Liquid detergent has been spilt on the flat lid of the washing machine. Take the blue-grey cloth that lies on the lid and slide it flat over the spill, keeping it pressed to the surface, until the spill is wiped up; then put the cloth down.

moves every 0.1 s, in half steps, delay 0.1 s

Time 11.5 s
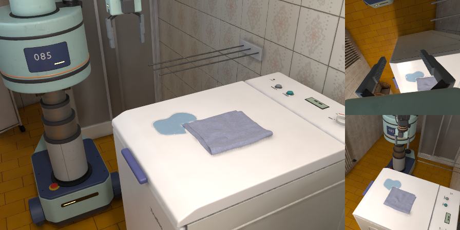C531 R467584490500600500590500544080e422450528

hold
R511502487
R527508466498500498500
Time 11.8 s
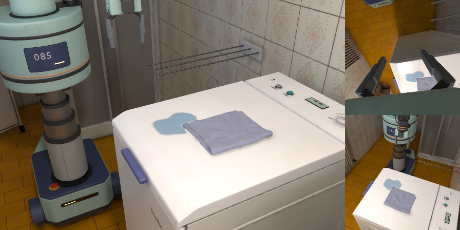C531 R467584490500600500590500543080e422450528

R551516435496500498500
R570522408494498497500
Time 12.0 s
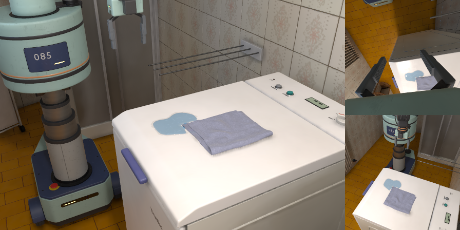C531 R469585487500600500590500543080e423451527

R585526390492498497500
R590528382492498497500
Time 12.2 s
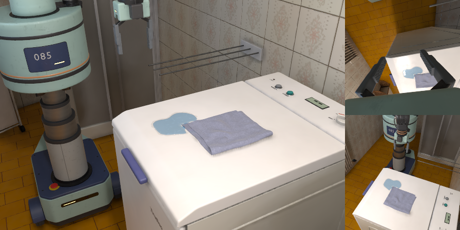C531 R475586480501600498590500544080e426454523

R594528379492500495500
R594528379492500495500
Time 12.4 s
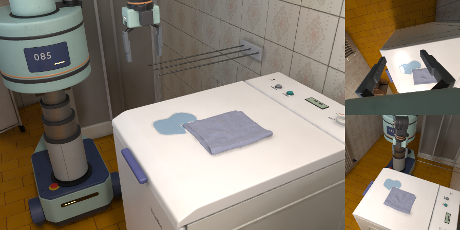C531 R482589470502600496590500544080e431460519

R585524390492500495500
R572520407
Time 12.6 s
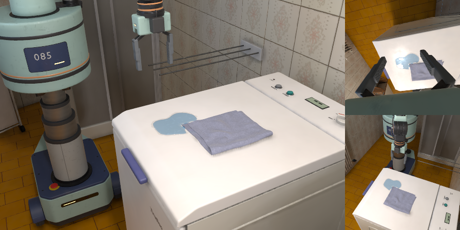C531 R490591461503600494590500544080e435467514

R549514436494498497500
R527508464
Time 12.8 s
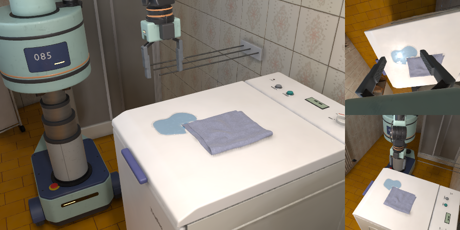C531 R495593454504600492590500544080e438473510

hold
hold
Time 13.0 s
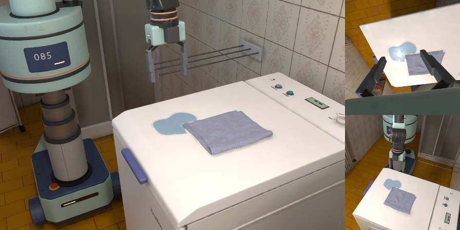C531 R497593451504600491589500545080e440476508

R502498498
hold
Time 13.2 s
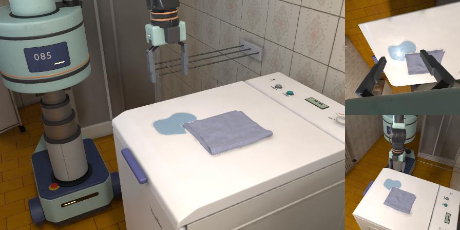C531 R498593450504599491589500545080e440477508

R500500500500500500468
R511506489498500498500
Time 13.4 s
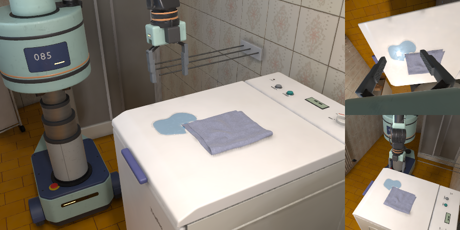C531 R498593450505599491589500545080e440477508

R528518471494500497500
R552534449490502495500
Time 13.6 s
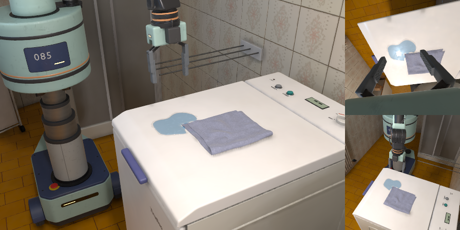C531 R498594449505599490589500545077e440477508

R572550429485502493500
R583562418481502492500
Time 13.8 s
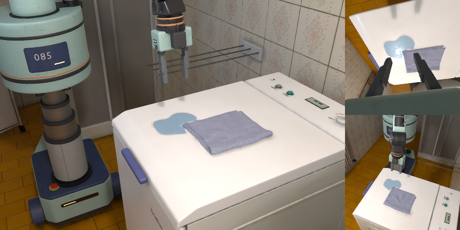C531 R503597445506599488589500545048e442481506

R587568412479500490500
R591578414479500488500
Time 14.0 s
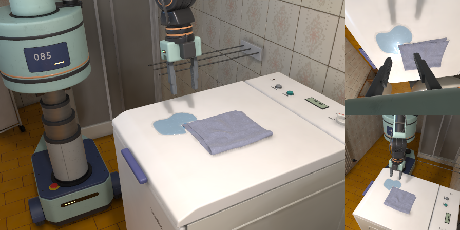C531 R509602438508598483590500544048e446489504

R589586416479500488500
R574586433479500490500
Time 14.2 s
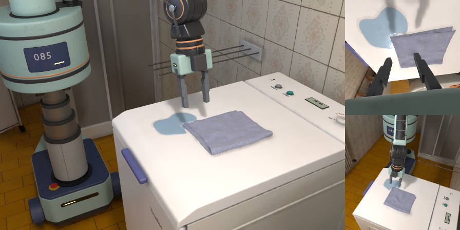C531 R516608431511597478590500544048e450499502

R554580453483500491500
R532564473487500493500
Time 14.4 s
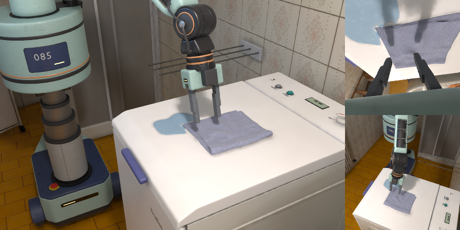C531 R522615426513595473590500544048e453511500

R515548483492500495500
R503534488
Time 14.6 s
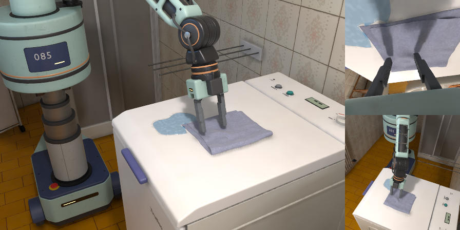C531 R525620424515594470590500544048e454519500

R500522496
R498522496
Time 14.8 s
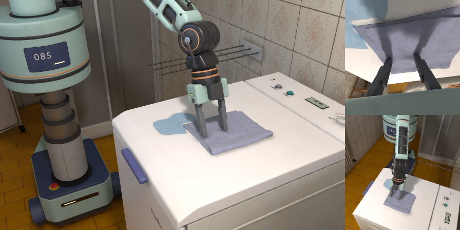C531 R525621423515594468590500544047e455522500

hold
hold
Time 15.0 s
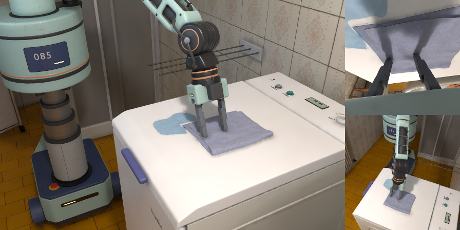C531 R525621423516593468590500544047e455522500

R496520502
hold
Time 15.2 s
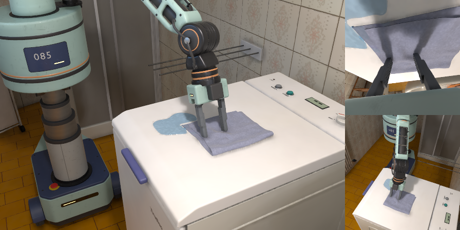C531 R525621423516593468590500544047e455523500

R496520500
hold
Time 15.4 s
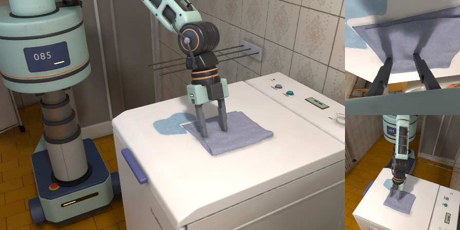C531 R525621423516593467590500544047e455522500

hold
hold
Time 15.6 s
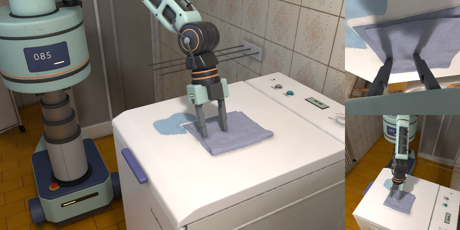C531 R525621423516593467590500544047e455522500

hold
hold
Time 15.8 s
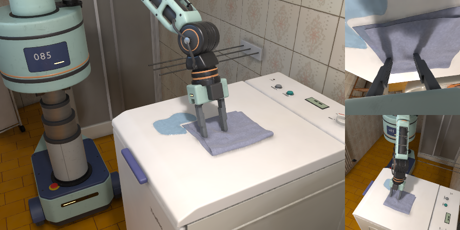C531 R525621423516593467590500544047e455522500

hold
hold
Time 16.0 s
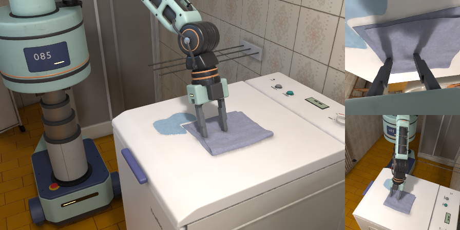C531 R525621423516593467590500544047e455522500

R496524500502500502490
R496526500502500502490
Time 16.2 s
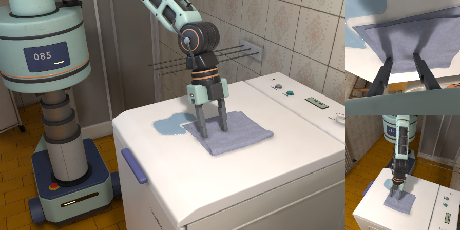C531 R525621423516593467590500544047e455522500

R496528500502500500490
R496530500
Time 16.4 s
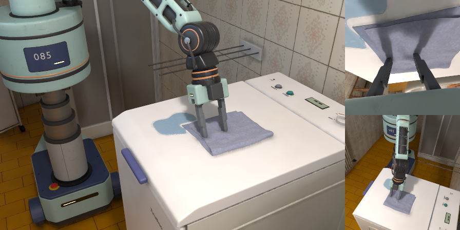C531 R525621423516593467590500544046e455523500

R496528500502500500490
R496524502502500502490
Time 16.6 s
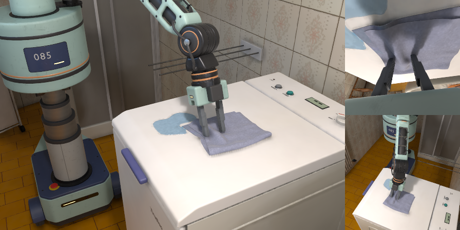C531 R525622423516593467590500544033e455523500

R498520502502500502490
R498516502502500502490
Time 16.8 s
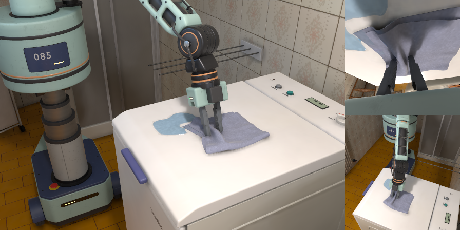C531 R525623422516593468590500544020e455524500

R498514502502500500490
R498510502502500500494
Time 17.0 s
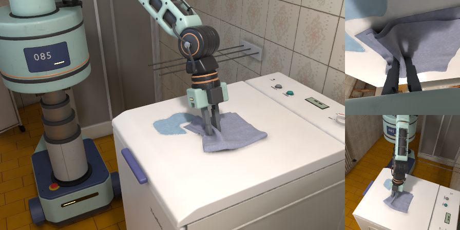C531 R525624423515593468590500544010e455524500

R496508502502500500495
R498508502
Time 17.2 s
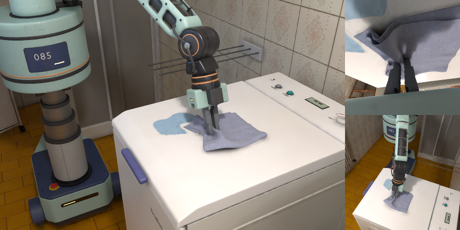C531 R525624422516594468590500544006e455524500

R498506504
hold
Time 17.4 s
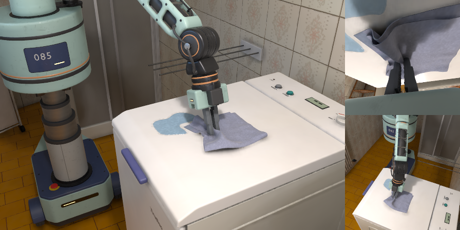C531 R525624422516594468590500544006e455524499

R497508506
R496506500
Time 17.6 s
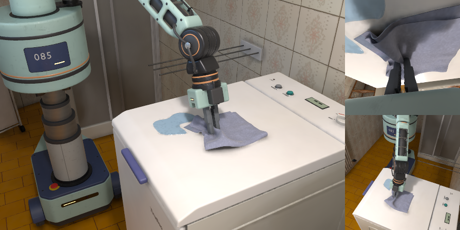C531 R525624423516594468590500544006e455524500

R496506498
R496506496
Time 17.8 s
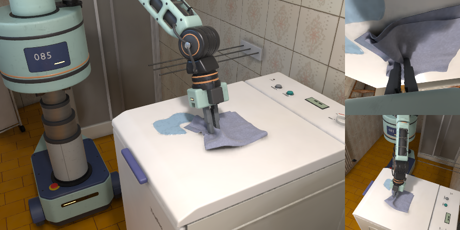C531 R525624423516594468590500544006e455524500

hold
hold
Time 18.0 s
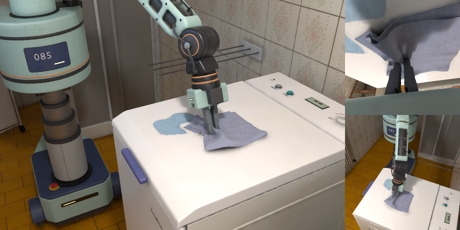C531 R525624423516594468590500544006e455524500

hold
R500506504
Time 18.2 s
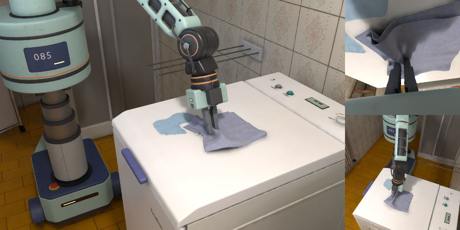C531 R525624422516594468590500544006e454525499

hold
R501490506
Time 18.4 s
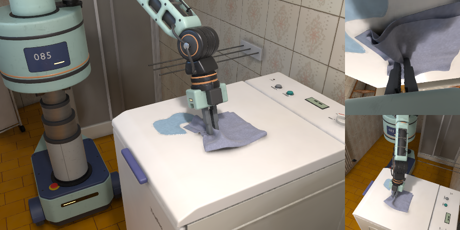C531 R525624423516594468590500544006e454525499

R497468508
R487446517
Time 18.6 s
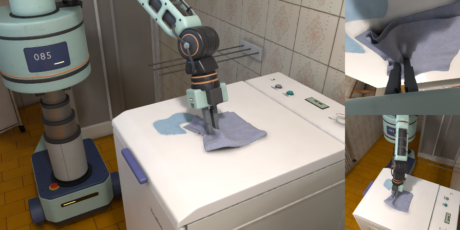C531 R525624423515594469590500544006e454524500

R476428528
R457430542
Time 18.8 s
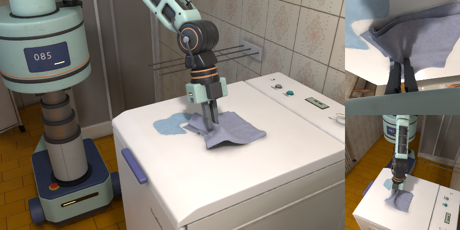C531 R524620424516594469590500544006e454520500

R438438552
R420456553
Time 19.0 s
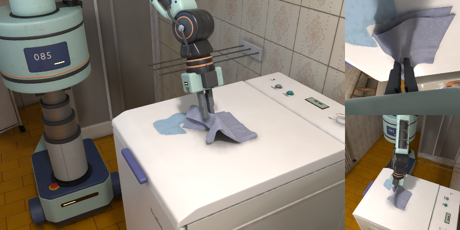C531 R521614427516594469590500544006e454511502

R408474548
R402492531
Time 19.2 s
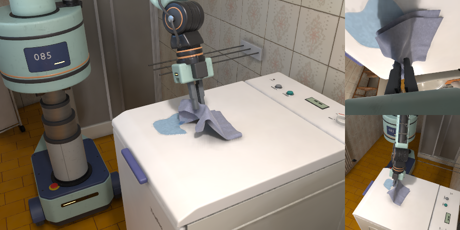C531 R515611432516594468590500544006e452501504

R401502511
R407514492
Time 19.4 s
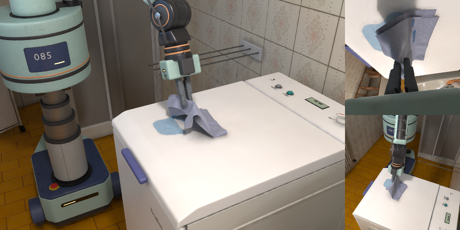C531 R507610434516594468590500544006e450493506

R418528477
R429542470
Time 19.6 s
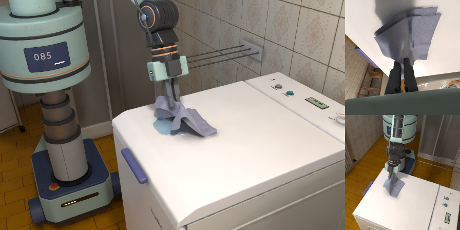C531 R500611433516594469590500544006e447490505

R441554469
R454556476
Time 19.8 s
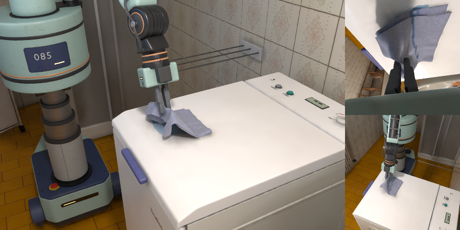C531 R494615431515594469590500544006e444490502

R464554481
R477544490
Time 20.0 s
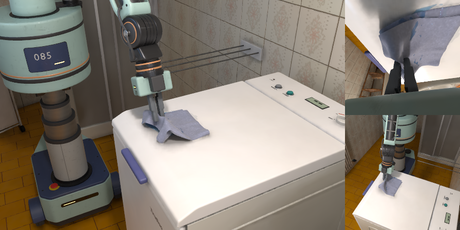C531 R491619429515594469590500544006e443492499

R487532493
R496520498
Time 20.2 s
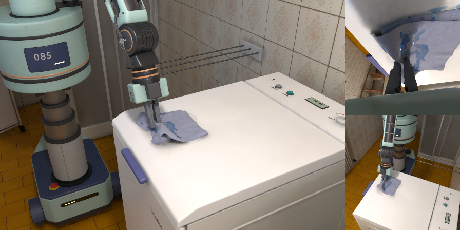C531 R489623428515594469590500544006e442494497

hold
hold
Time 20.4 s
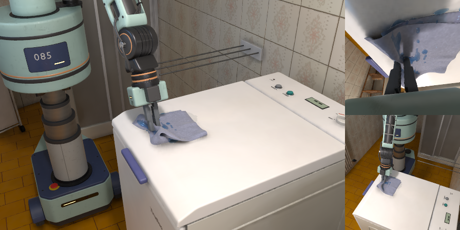C531 R489624428516594469590500544006e442496496

hold
R498504500
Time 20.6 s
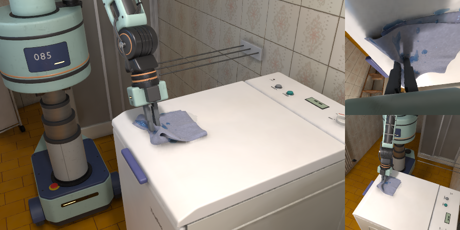C531 R489624428516594469590500544006e442496496

hold
hold
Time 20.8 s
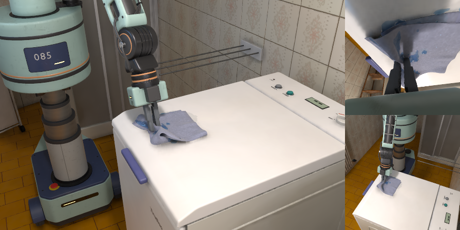C531 R489624428516594469590500544006e442496496

hold
hold
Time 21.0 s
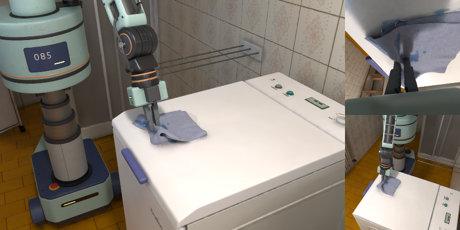C531 R489624428516594469590500544006e442496496

hold
hold
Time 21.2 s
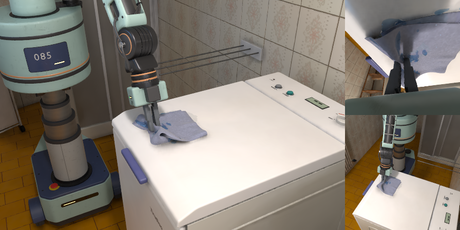C531 R489624428516594469590500544006e442496496

hold
hold
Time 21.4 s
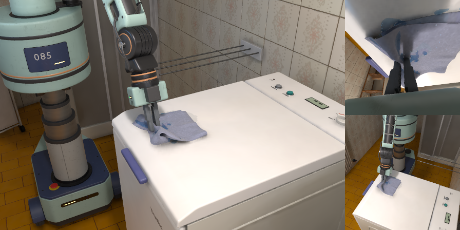C531 R489624428516594469590500544006e442496496

hold
hold
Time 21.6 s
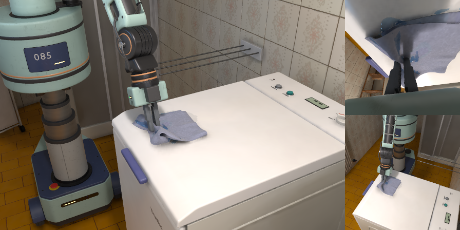C531 R489624428516594469590500544006e442496496

hold
hold
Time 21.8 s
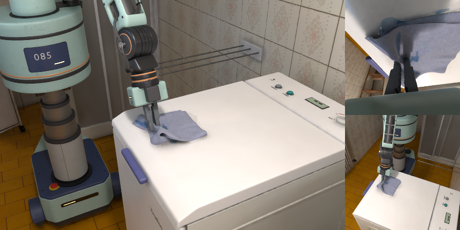C531 R489624428516594469590500544006e442496496

hold
hold
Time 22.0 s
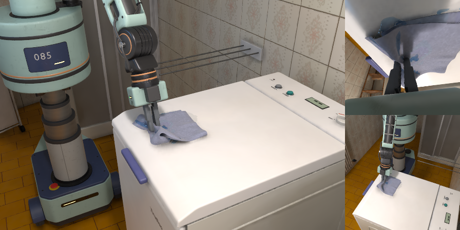C531 R489624428516594469590500544006e442496496

hold
hold
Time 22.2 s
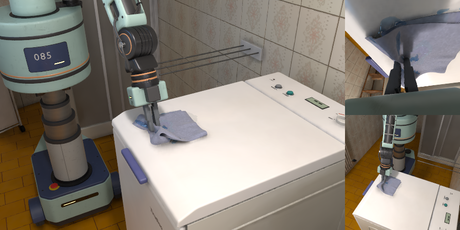C531 R489624428516594469590500544006e442496496

hold
hold
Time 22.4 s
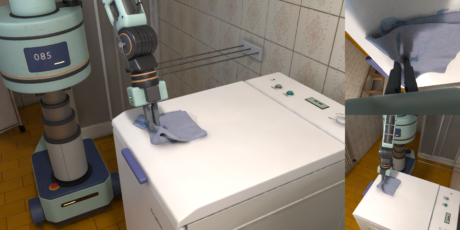C531 R489624428516594469590500544006e442496496

hold
hold
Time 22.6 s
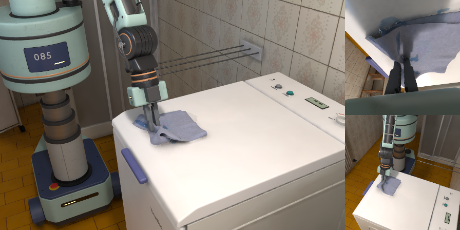C531 R489624428516594469590500544006e442496496

hold
hold
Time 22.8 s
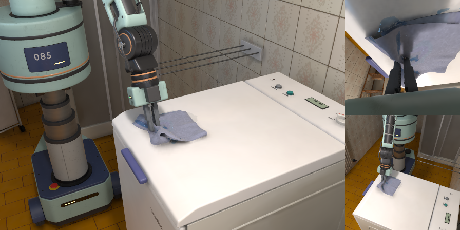C531 R489624428516594469590500544006e442496496

hold
hold
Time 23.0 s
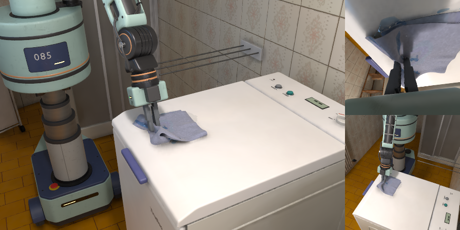C531 R489624428516594469590500544006e442496496

hold
hold
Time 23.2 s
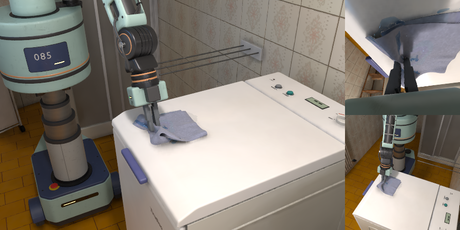C531 R489624428516594469590500544006e442496496

hold
hold
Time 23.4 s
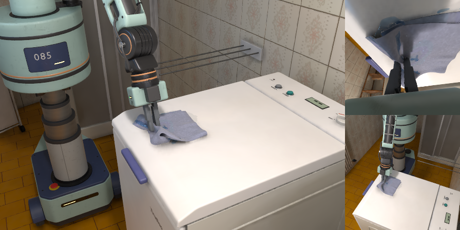C531 R489624428516594469590500544006e442496496

hold
hold
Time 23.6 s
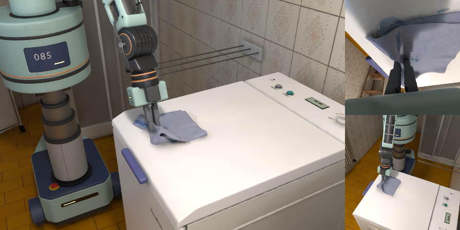C531 R489624428516594469590500544006e442496496

hold
hold
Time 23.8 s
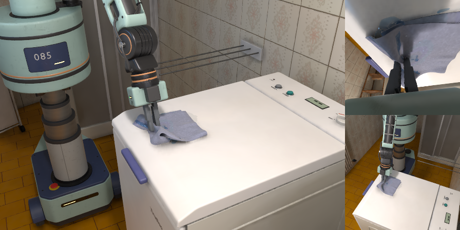C531 R489624428516594469590500544006e442496496

hold
hold
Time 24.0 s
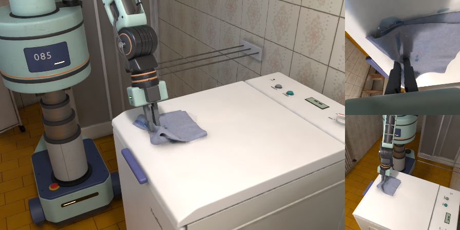C531 R489624428516594469590500544006e442496496

hold
hold
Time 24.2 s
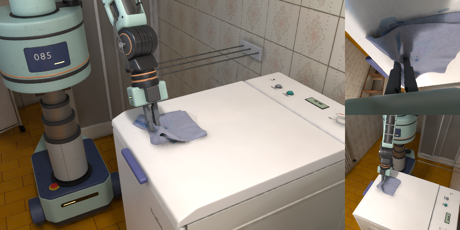C531 R489624428516594469590500544006e442496496

hold
hold
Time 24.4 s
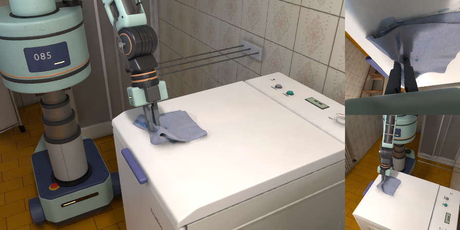C531 R489624428516594469590500544006e442496496

hold
hold
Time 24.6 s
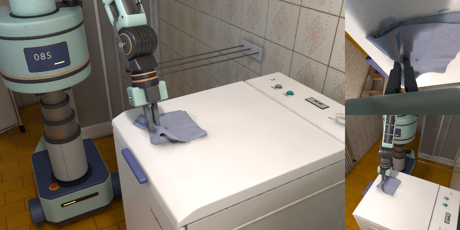C531 R489624428516594469590500544006e442496496

hold
hold
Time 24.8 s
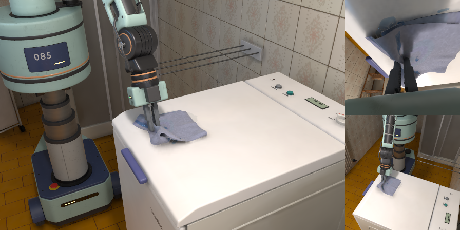C531 R489624428516594469590500544006e442496496

hold
hold
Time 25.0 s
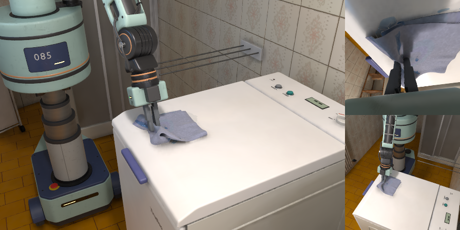C531 R489624428516594469590500544006e442496496

hold
hold
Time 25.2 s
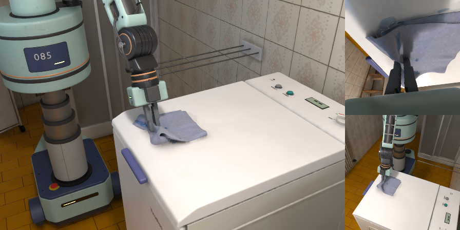C531 R489624428516594469590500544006e442496496

hold
hold
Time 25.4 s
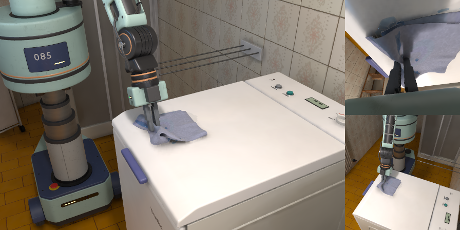C531 R489624428516594469590500544006e442496496

hold
hold
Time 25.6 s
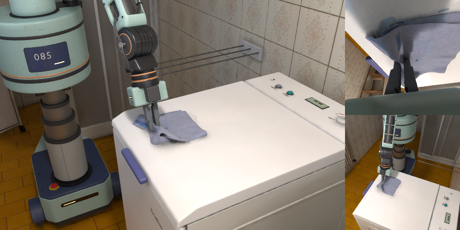C531 R489624428516594469590500544006e442496496

hold
R498498500500500500540
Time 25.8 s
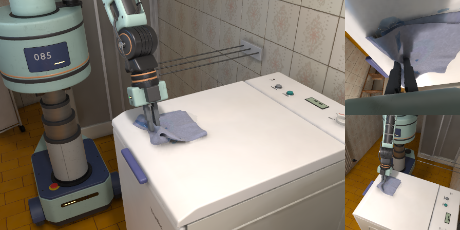C531 R489624428516594469590500544006e442496496

R498490500500500500540
R500482500498500500540
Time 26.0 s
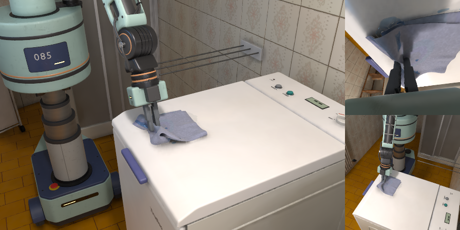C531 R488624428516594469590500544006e442496496

R500472500498500500540
R500466500500500500540
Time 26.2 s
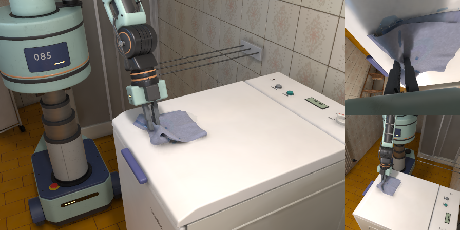C531 R488623428516594468590500544013e442495496

R500462502502500502537
R506454503511500507500
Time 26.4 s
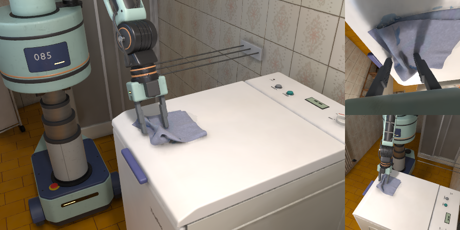C531 R488620428516594468590500544055e442493497

R515448509521500512500
R532458517529500516500
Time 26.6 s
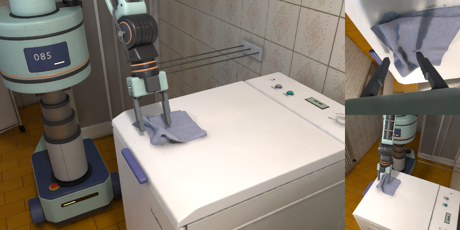C531 R489617428514595471590500544060e441491497

R544474526533500515500
R551500532527500512500
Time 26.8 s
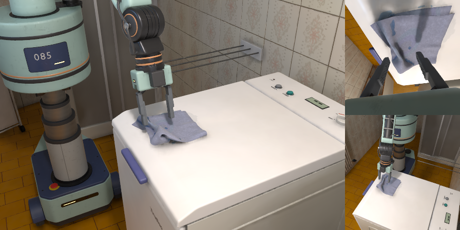C531 R491613429510597479590500544060e440491496

R549520532519500508500
R534536523
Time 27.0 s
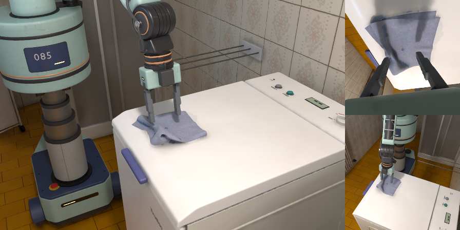C531 R496613432507599486590500544060e441494495

R519544512
R506540505
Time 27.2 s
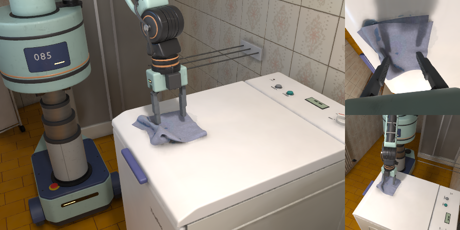C531 R498616433505599489590500544060e443499495

R500532502
R497520508
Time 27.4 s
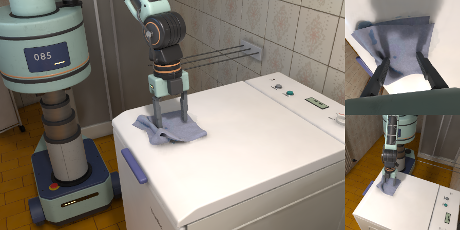C531 R499620434505599489590500544060e444502495

R493510517
R488506525
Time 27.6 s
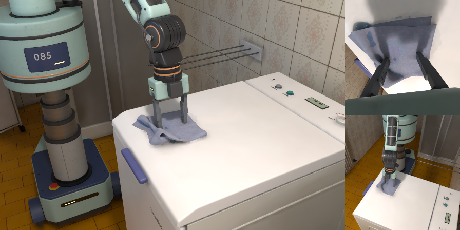C531 R499621434505599489590500544060e444503494

R489506531
R491506533
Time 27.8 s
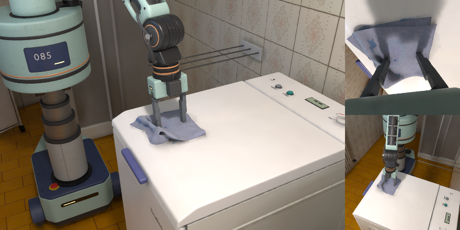C531 R498621436505599489590500544059e444501495

R497506532
R510504525
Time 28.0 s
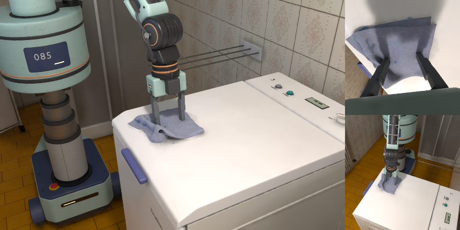C531 R497621438505599488590500544059e444500496

R522504518
R530506501
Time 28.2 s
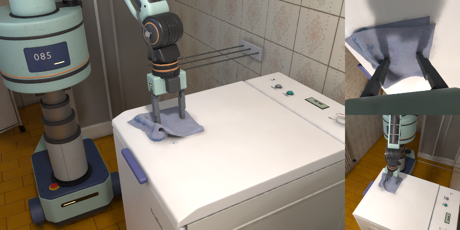C531 R498621440505599488590500544060e445499497

R533506487
R525504470
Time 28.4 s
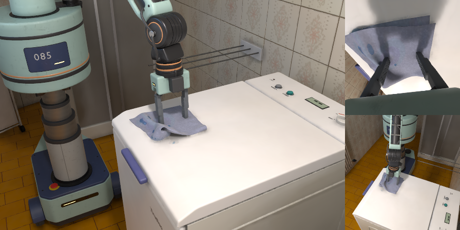C531 R500621440505599489590501544059e446500498

R515504463
R499504466
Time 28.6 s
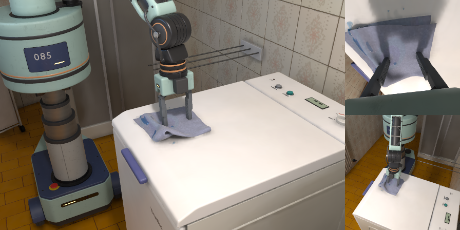C531 R502621438505599489590501544059e447502497

R484504477
R474504496
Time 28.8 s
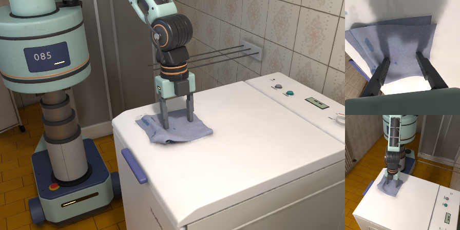C531 R502621435505599489590500544059e446504496

R469504513
R472506529
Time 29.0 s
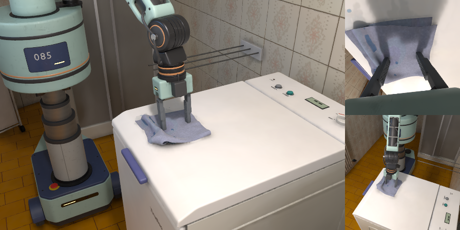C531 R500621435505599489590500544059e445504495

R479506538
R494504541
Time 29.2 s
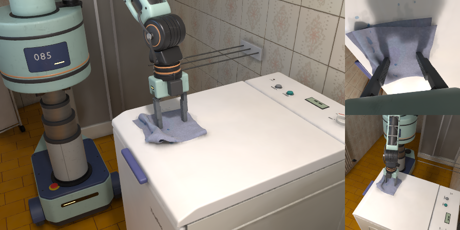C531 R498621437505599489590500544059e445501496

R507506538
R524504524
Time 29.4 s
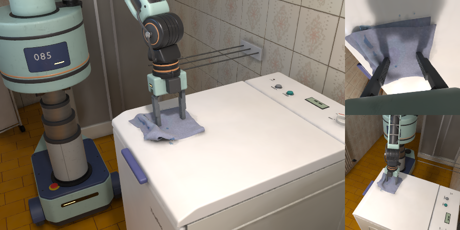C531 R498621440505599488590500544059e445499497

R533506509
R537506491
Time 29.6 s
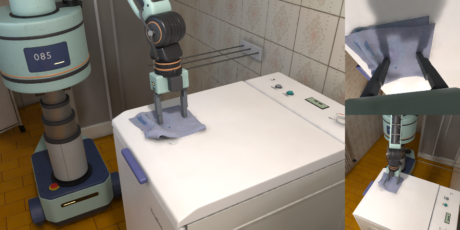C531 R500621441505599489590501544059e446499498

R536504475
R525504462
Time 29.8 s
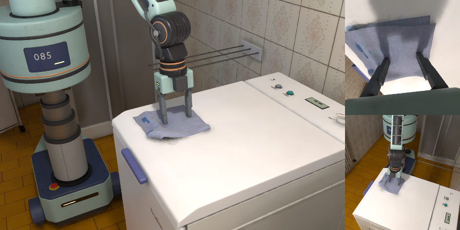C531 R503621441505599489590501544059e447501499

R510504457
R493504464
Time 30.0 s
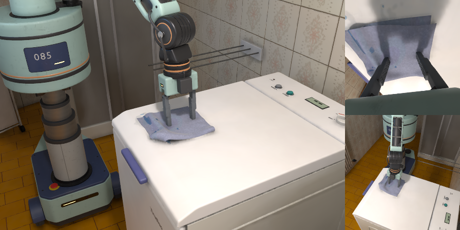C531 R505621438505599489590501544059e448504498

R478504480
R472504502
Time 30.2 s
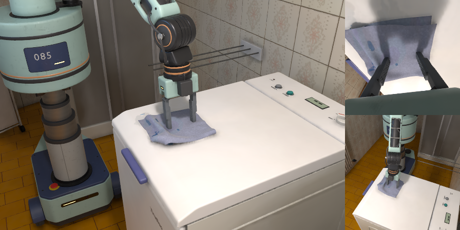C531 R504621435505599489590500544059e447506496

R472504521
R481506532
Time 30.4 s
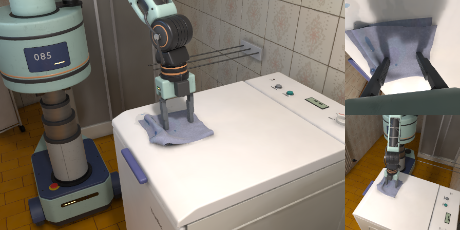C531 R502621435505599489590500544059e446505496

R491506537
R497506530
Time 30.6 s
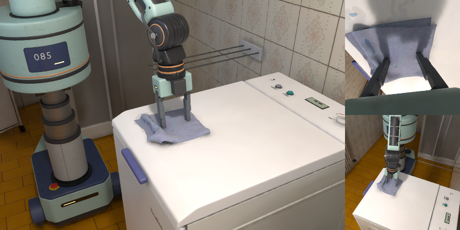C531 R501621437505599489590500544059e446502496

hold
hold
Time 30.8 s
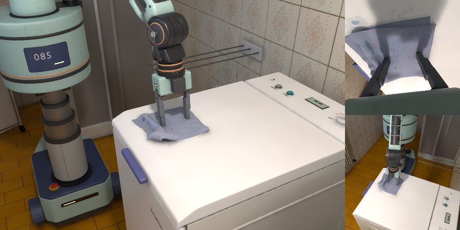C531 R501621439505599488590500544059e446501497

hold
hold
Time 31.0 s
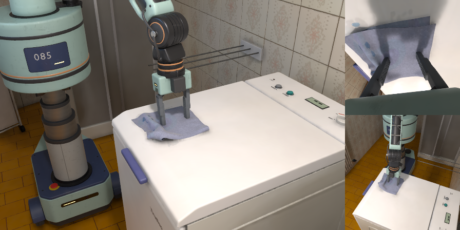C531 R501621440505599488590500544059e446500498

hold
hold
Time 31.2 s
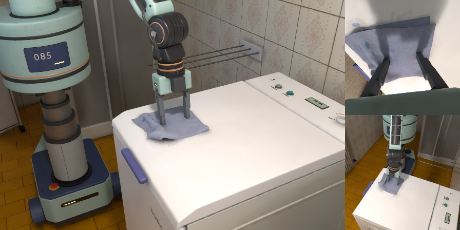C531 R501621440505599488590500544059e446500498

hold
hold
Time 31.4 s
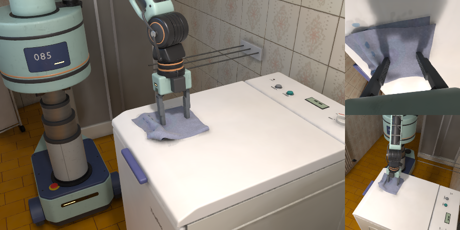C531 R501621440505599488590500544059e446500498

hold
hold
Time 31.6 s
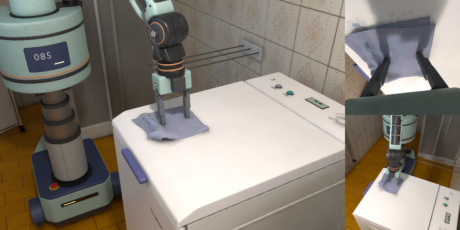C531 R501621440505599488590500544059e446500498

R508506505
R517506507
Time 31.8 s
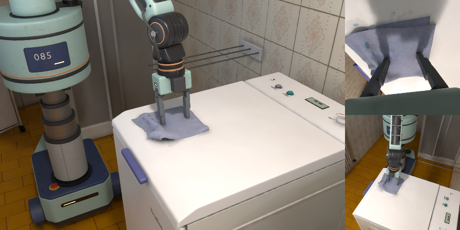C531 R501621440505599488590500544059e446500498

R523506506
R527504506
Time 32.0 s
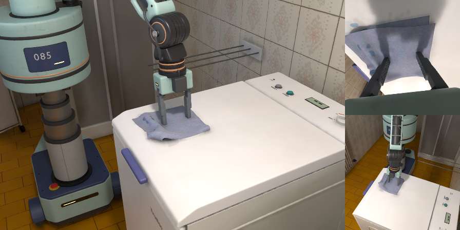C531 R502621440505599489590501544059e447501498

R527504506
R529504506
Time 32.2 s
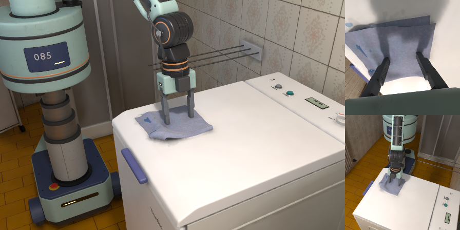C531 R504621441505599489590501544059e448502499

R529504506
R528506504
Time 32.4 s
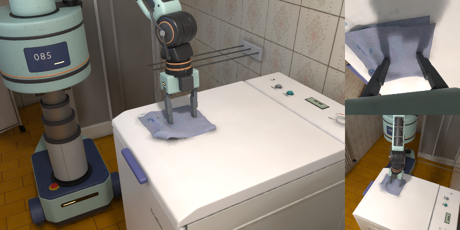C531 R506621441505599489590501544059e449503499

R531506505
R533504505
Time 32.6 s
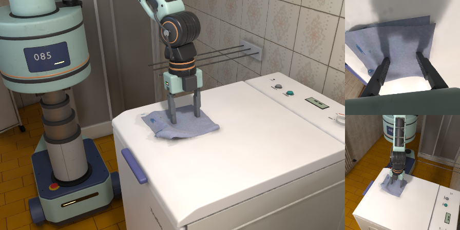C531 R508621441505599489590501544059e450504499

R539504507
R543504506
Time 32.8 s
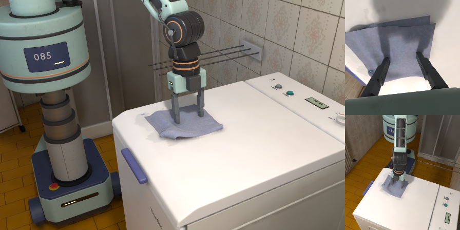C531 R511621441505599489590501544059e451506500

R545506508
R549504508
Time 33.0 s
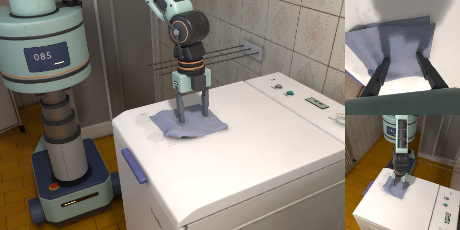C531 R514621442505599489590501544060e452508500

R549506508
R549504508
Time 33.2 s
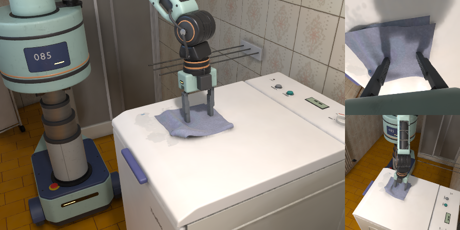C531 R517621442505599489590501544060e453511501

R547506508
R547504508
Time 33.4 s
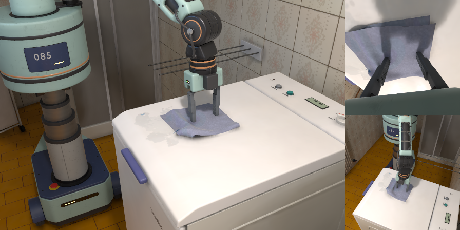C531 R521621443505599489590501544059e455514502

R543506506
R537504507
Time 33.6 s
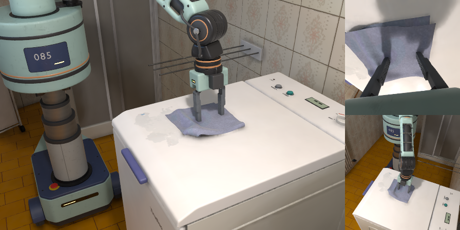C531 R525621443505599489590501544060e456518503

hold
hold
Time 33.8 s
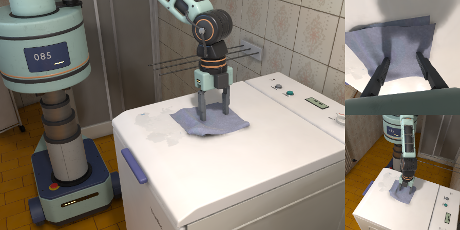C531 R527621444505599489590501544060e457521503

hold
hold
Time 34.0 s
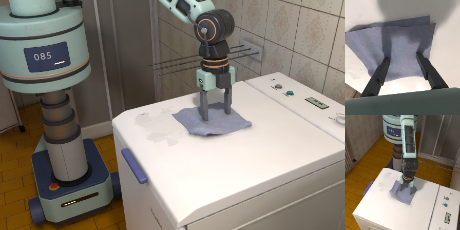C531 R528621444505599489590501544060e457522503

hold
hold
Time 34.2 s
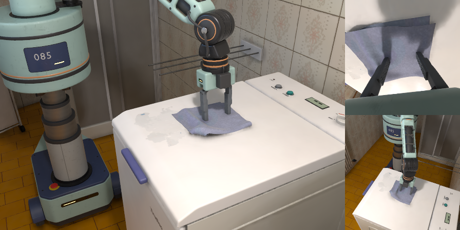C531 R528621444505599489590500544060e457522503

hold
hold
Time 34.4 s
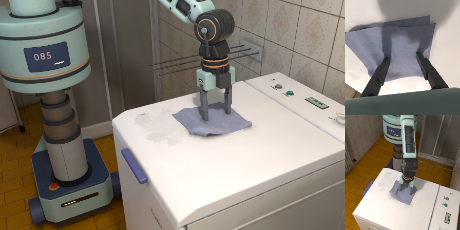C531 R528621444505599489590500544060e457522503

hold
hold
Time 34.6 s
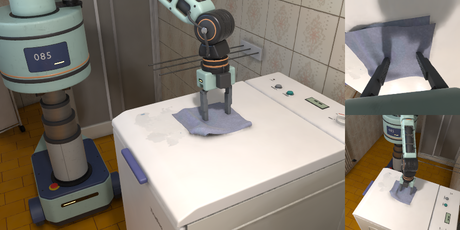C531 R528621444505599489590500544060e457522503

hold
hold
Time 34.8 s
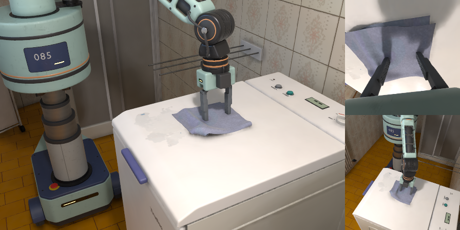C531 R528621444505599489590500544060e457522503

hold
hold
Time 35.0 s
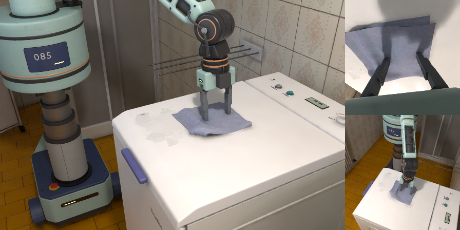C531 R528621444505599489590500544060e457522503

hold
hold
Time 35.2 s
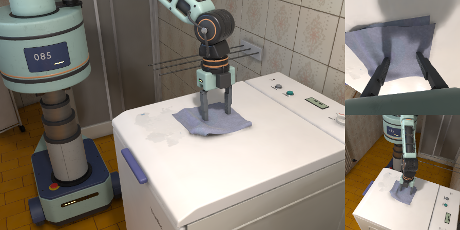C531 R528621444505599489590500544060e457522503

hold
hold
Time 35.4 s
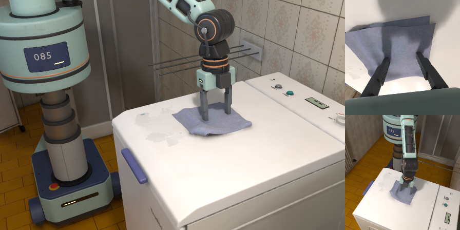C531 R528621444505599489590500544060e457522503

hold
hold
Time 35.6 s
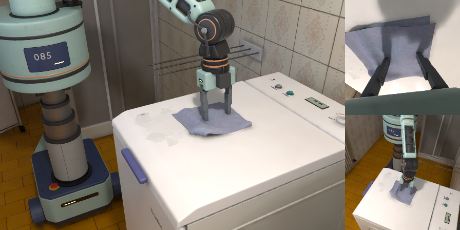C531 R528621444505599489590500544060e457522503

R497482506502500500521
R491456513
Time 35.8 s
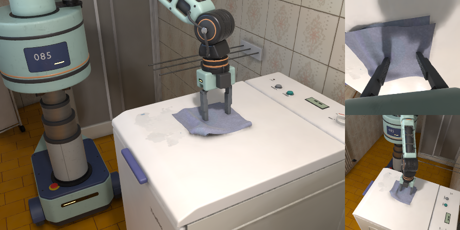C531 R528621444505599489590500544060e457522503

R476424522
R459400532
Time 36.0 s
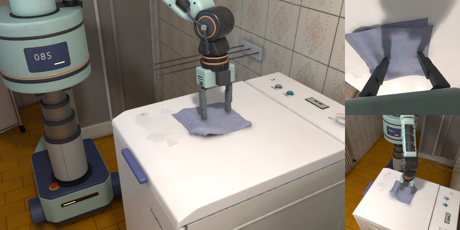C531 R528618445505599490590500544074e457520504

R441392541
R430394546502500502500
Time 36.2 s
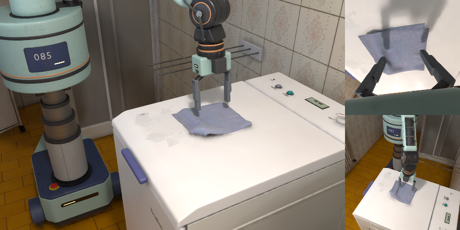C531 R525610447505599490590500544080e456510505

R420400551
R416408551
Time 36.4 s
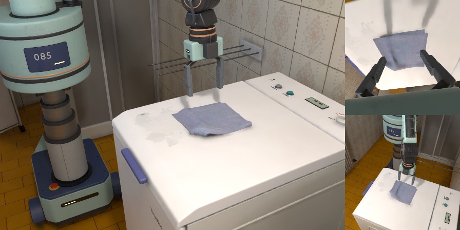C531 R519602451505599490590500544080e453497507

R420422547502500502500
R429438540
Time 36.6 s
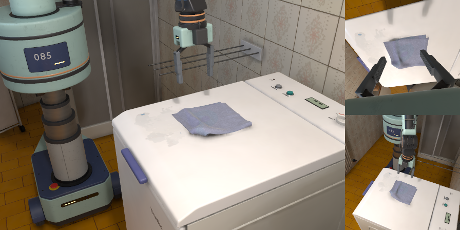C531 R513595455505599490590500544080e449486510

R452460526
hold
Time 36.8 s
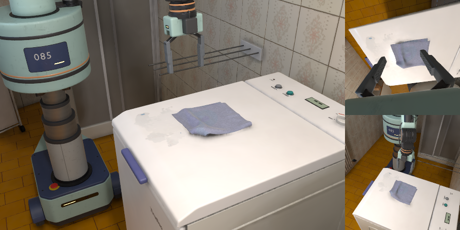C531 R507590458505599490590500544080e445478513

R489492507
R496498502
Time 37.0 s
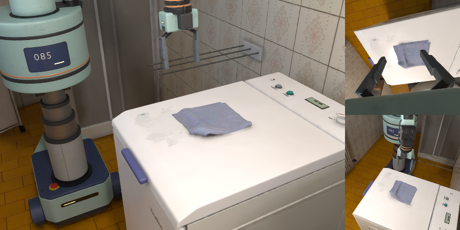C531 R506588459505599491590500544080e443474514

hold
hold
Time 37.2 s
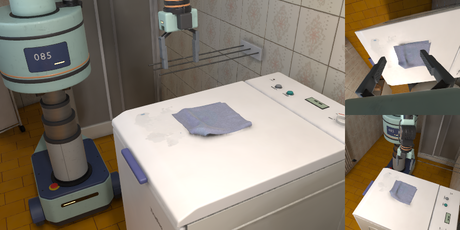C531 R505588459504599491590500544080e442474514

hold
hold
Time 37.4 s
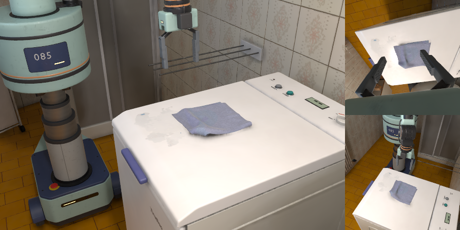C531 R505588459504599491590500544080e442474514

hold
hold
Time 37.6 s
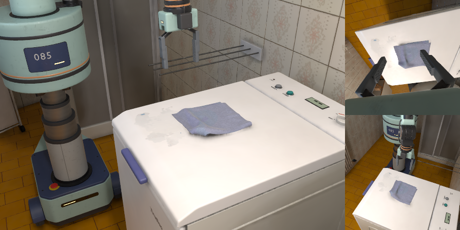C531 R505588459504599491590500544080e443474514

hold
hold
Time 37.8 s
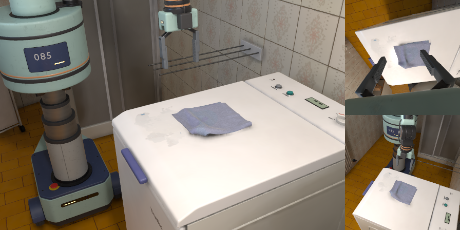C531 R505588459504599491590500544080e443474514

hold
hold
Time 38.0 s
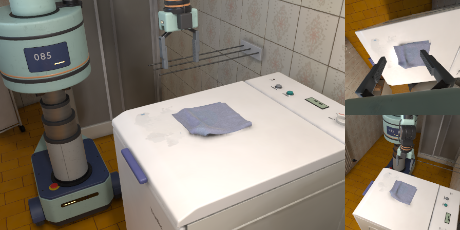C531 R505588459504599491590500544080e443474514

hold
hold
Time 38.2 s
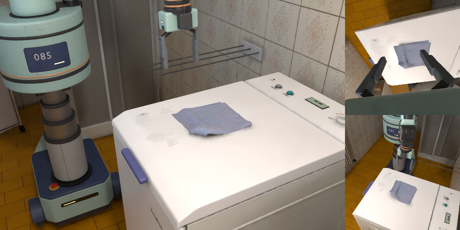C531 R505588459504599491590500544080e443474514

hold
hold
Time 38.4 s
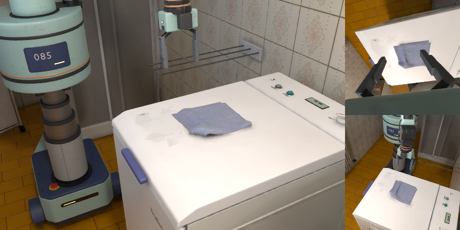C531 R505588459504599491590500544080e443474514

done
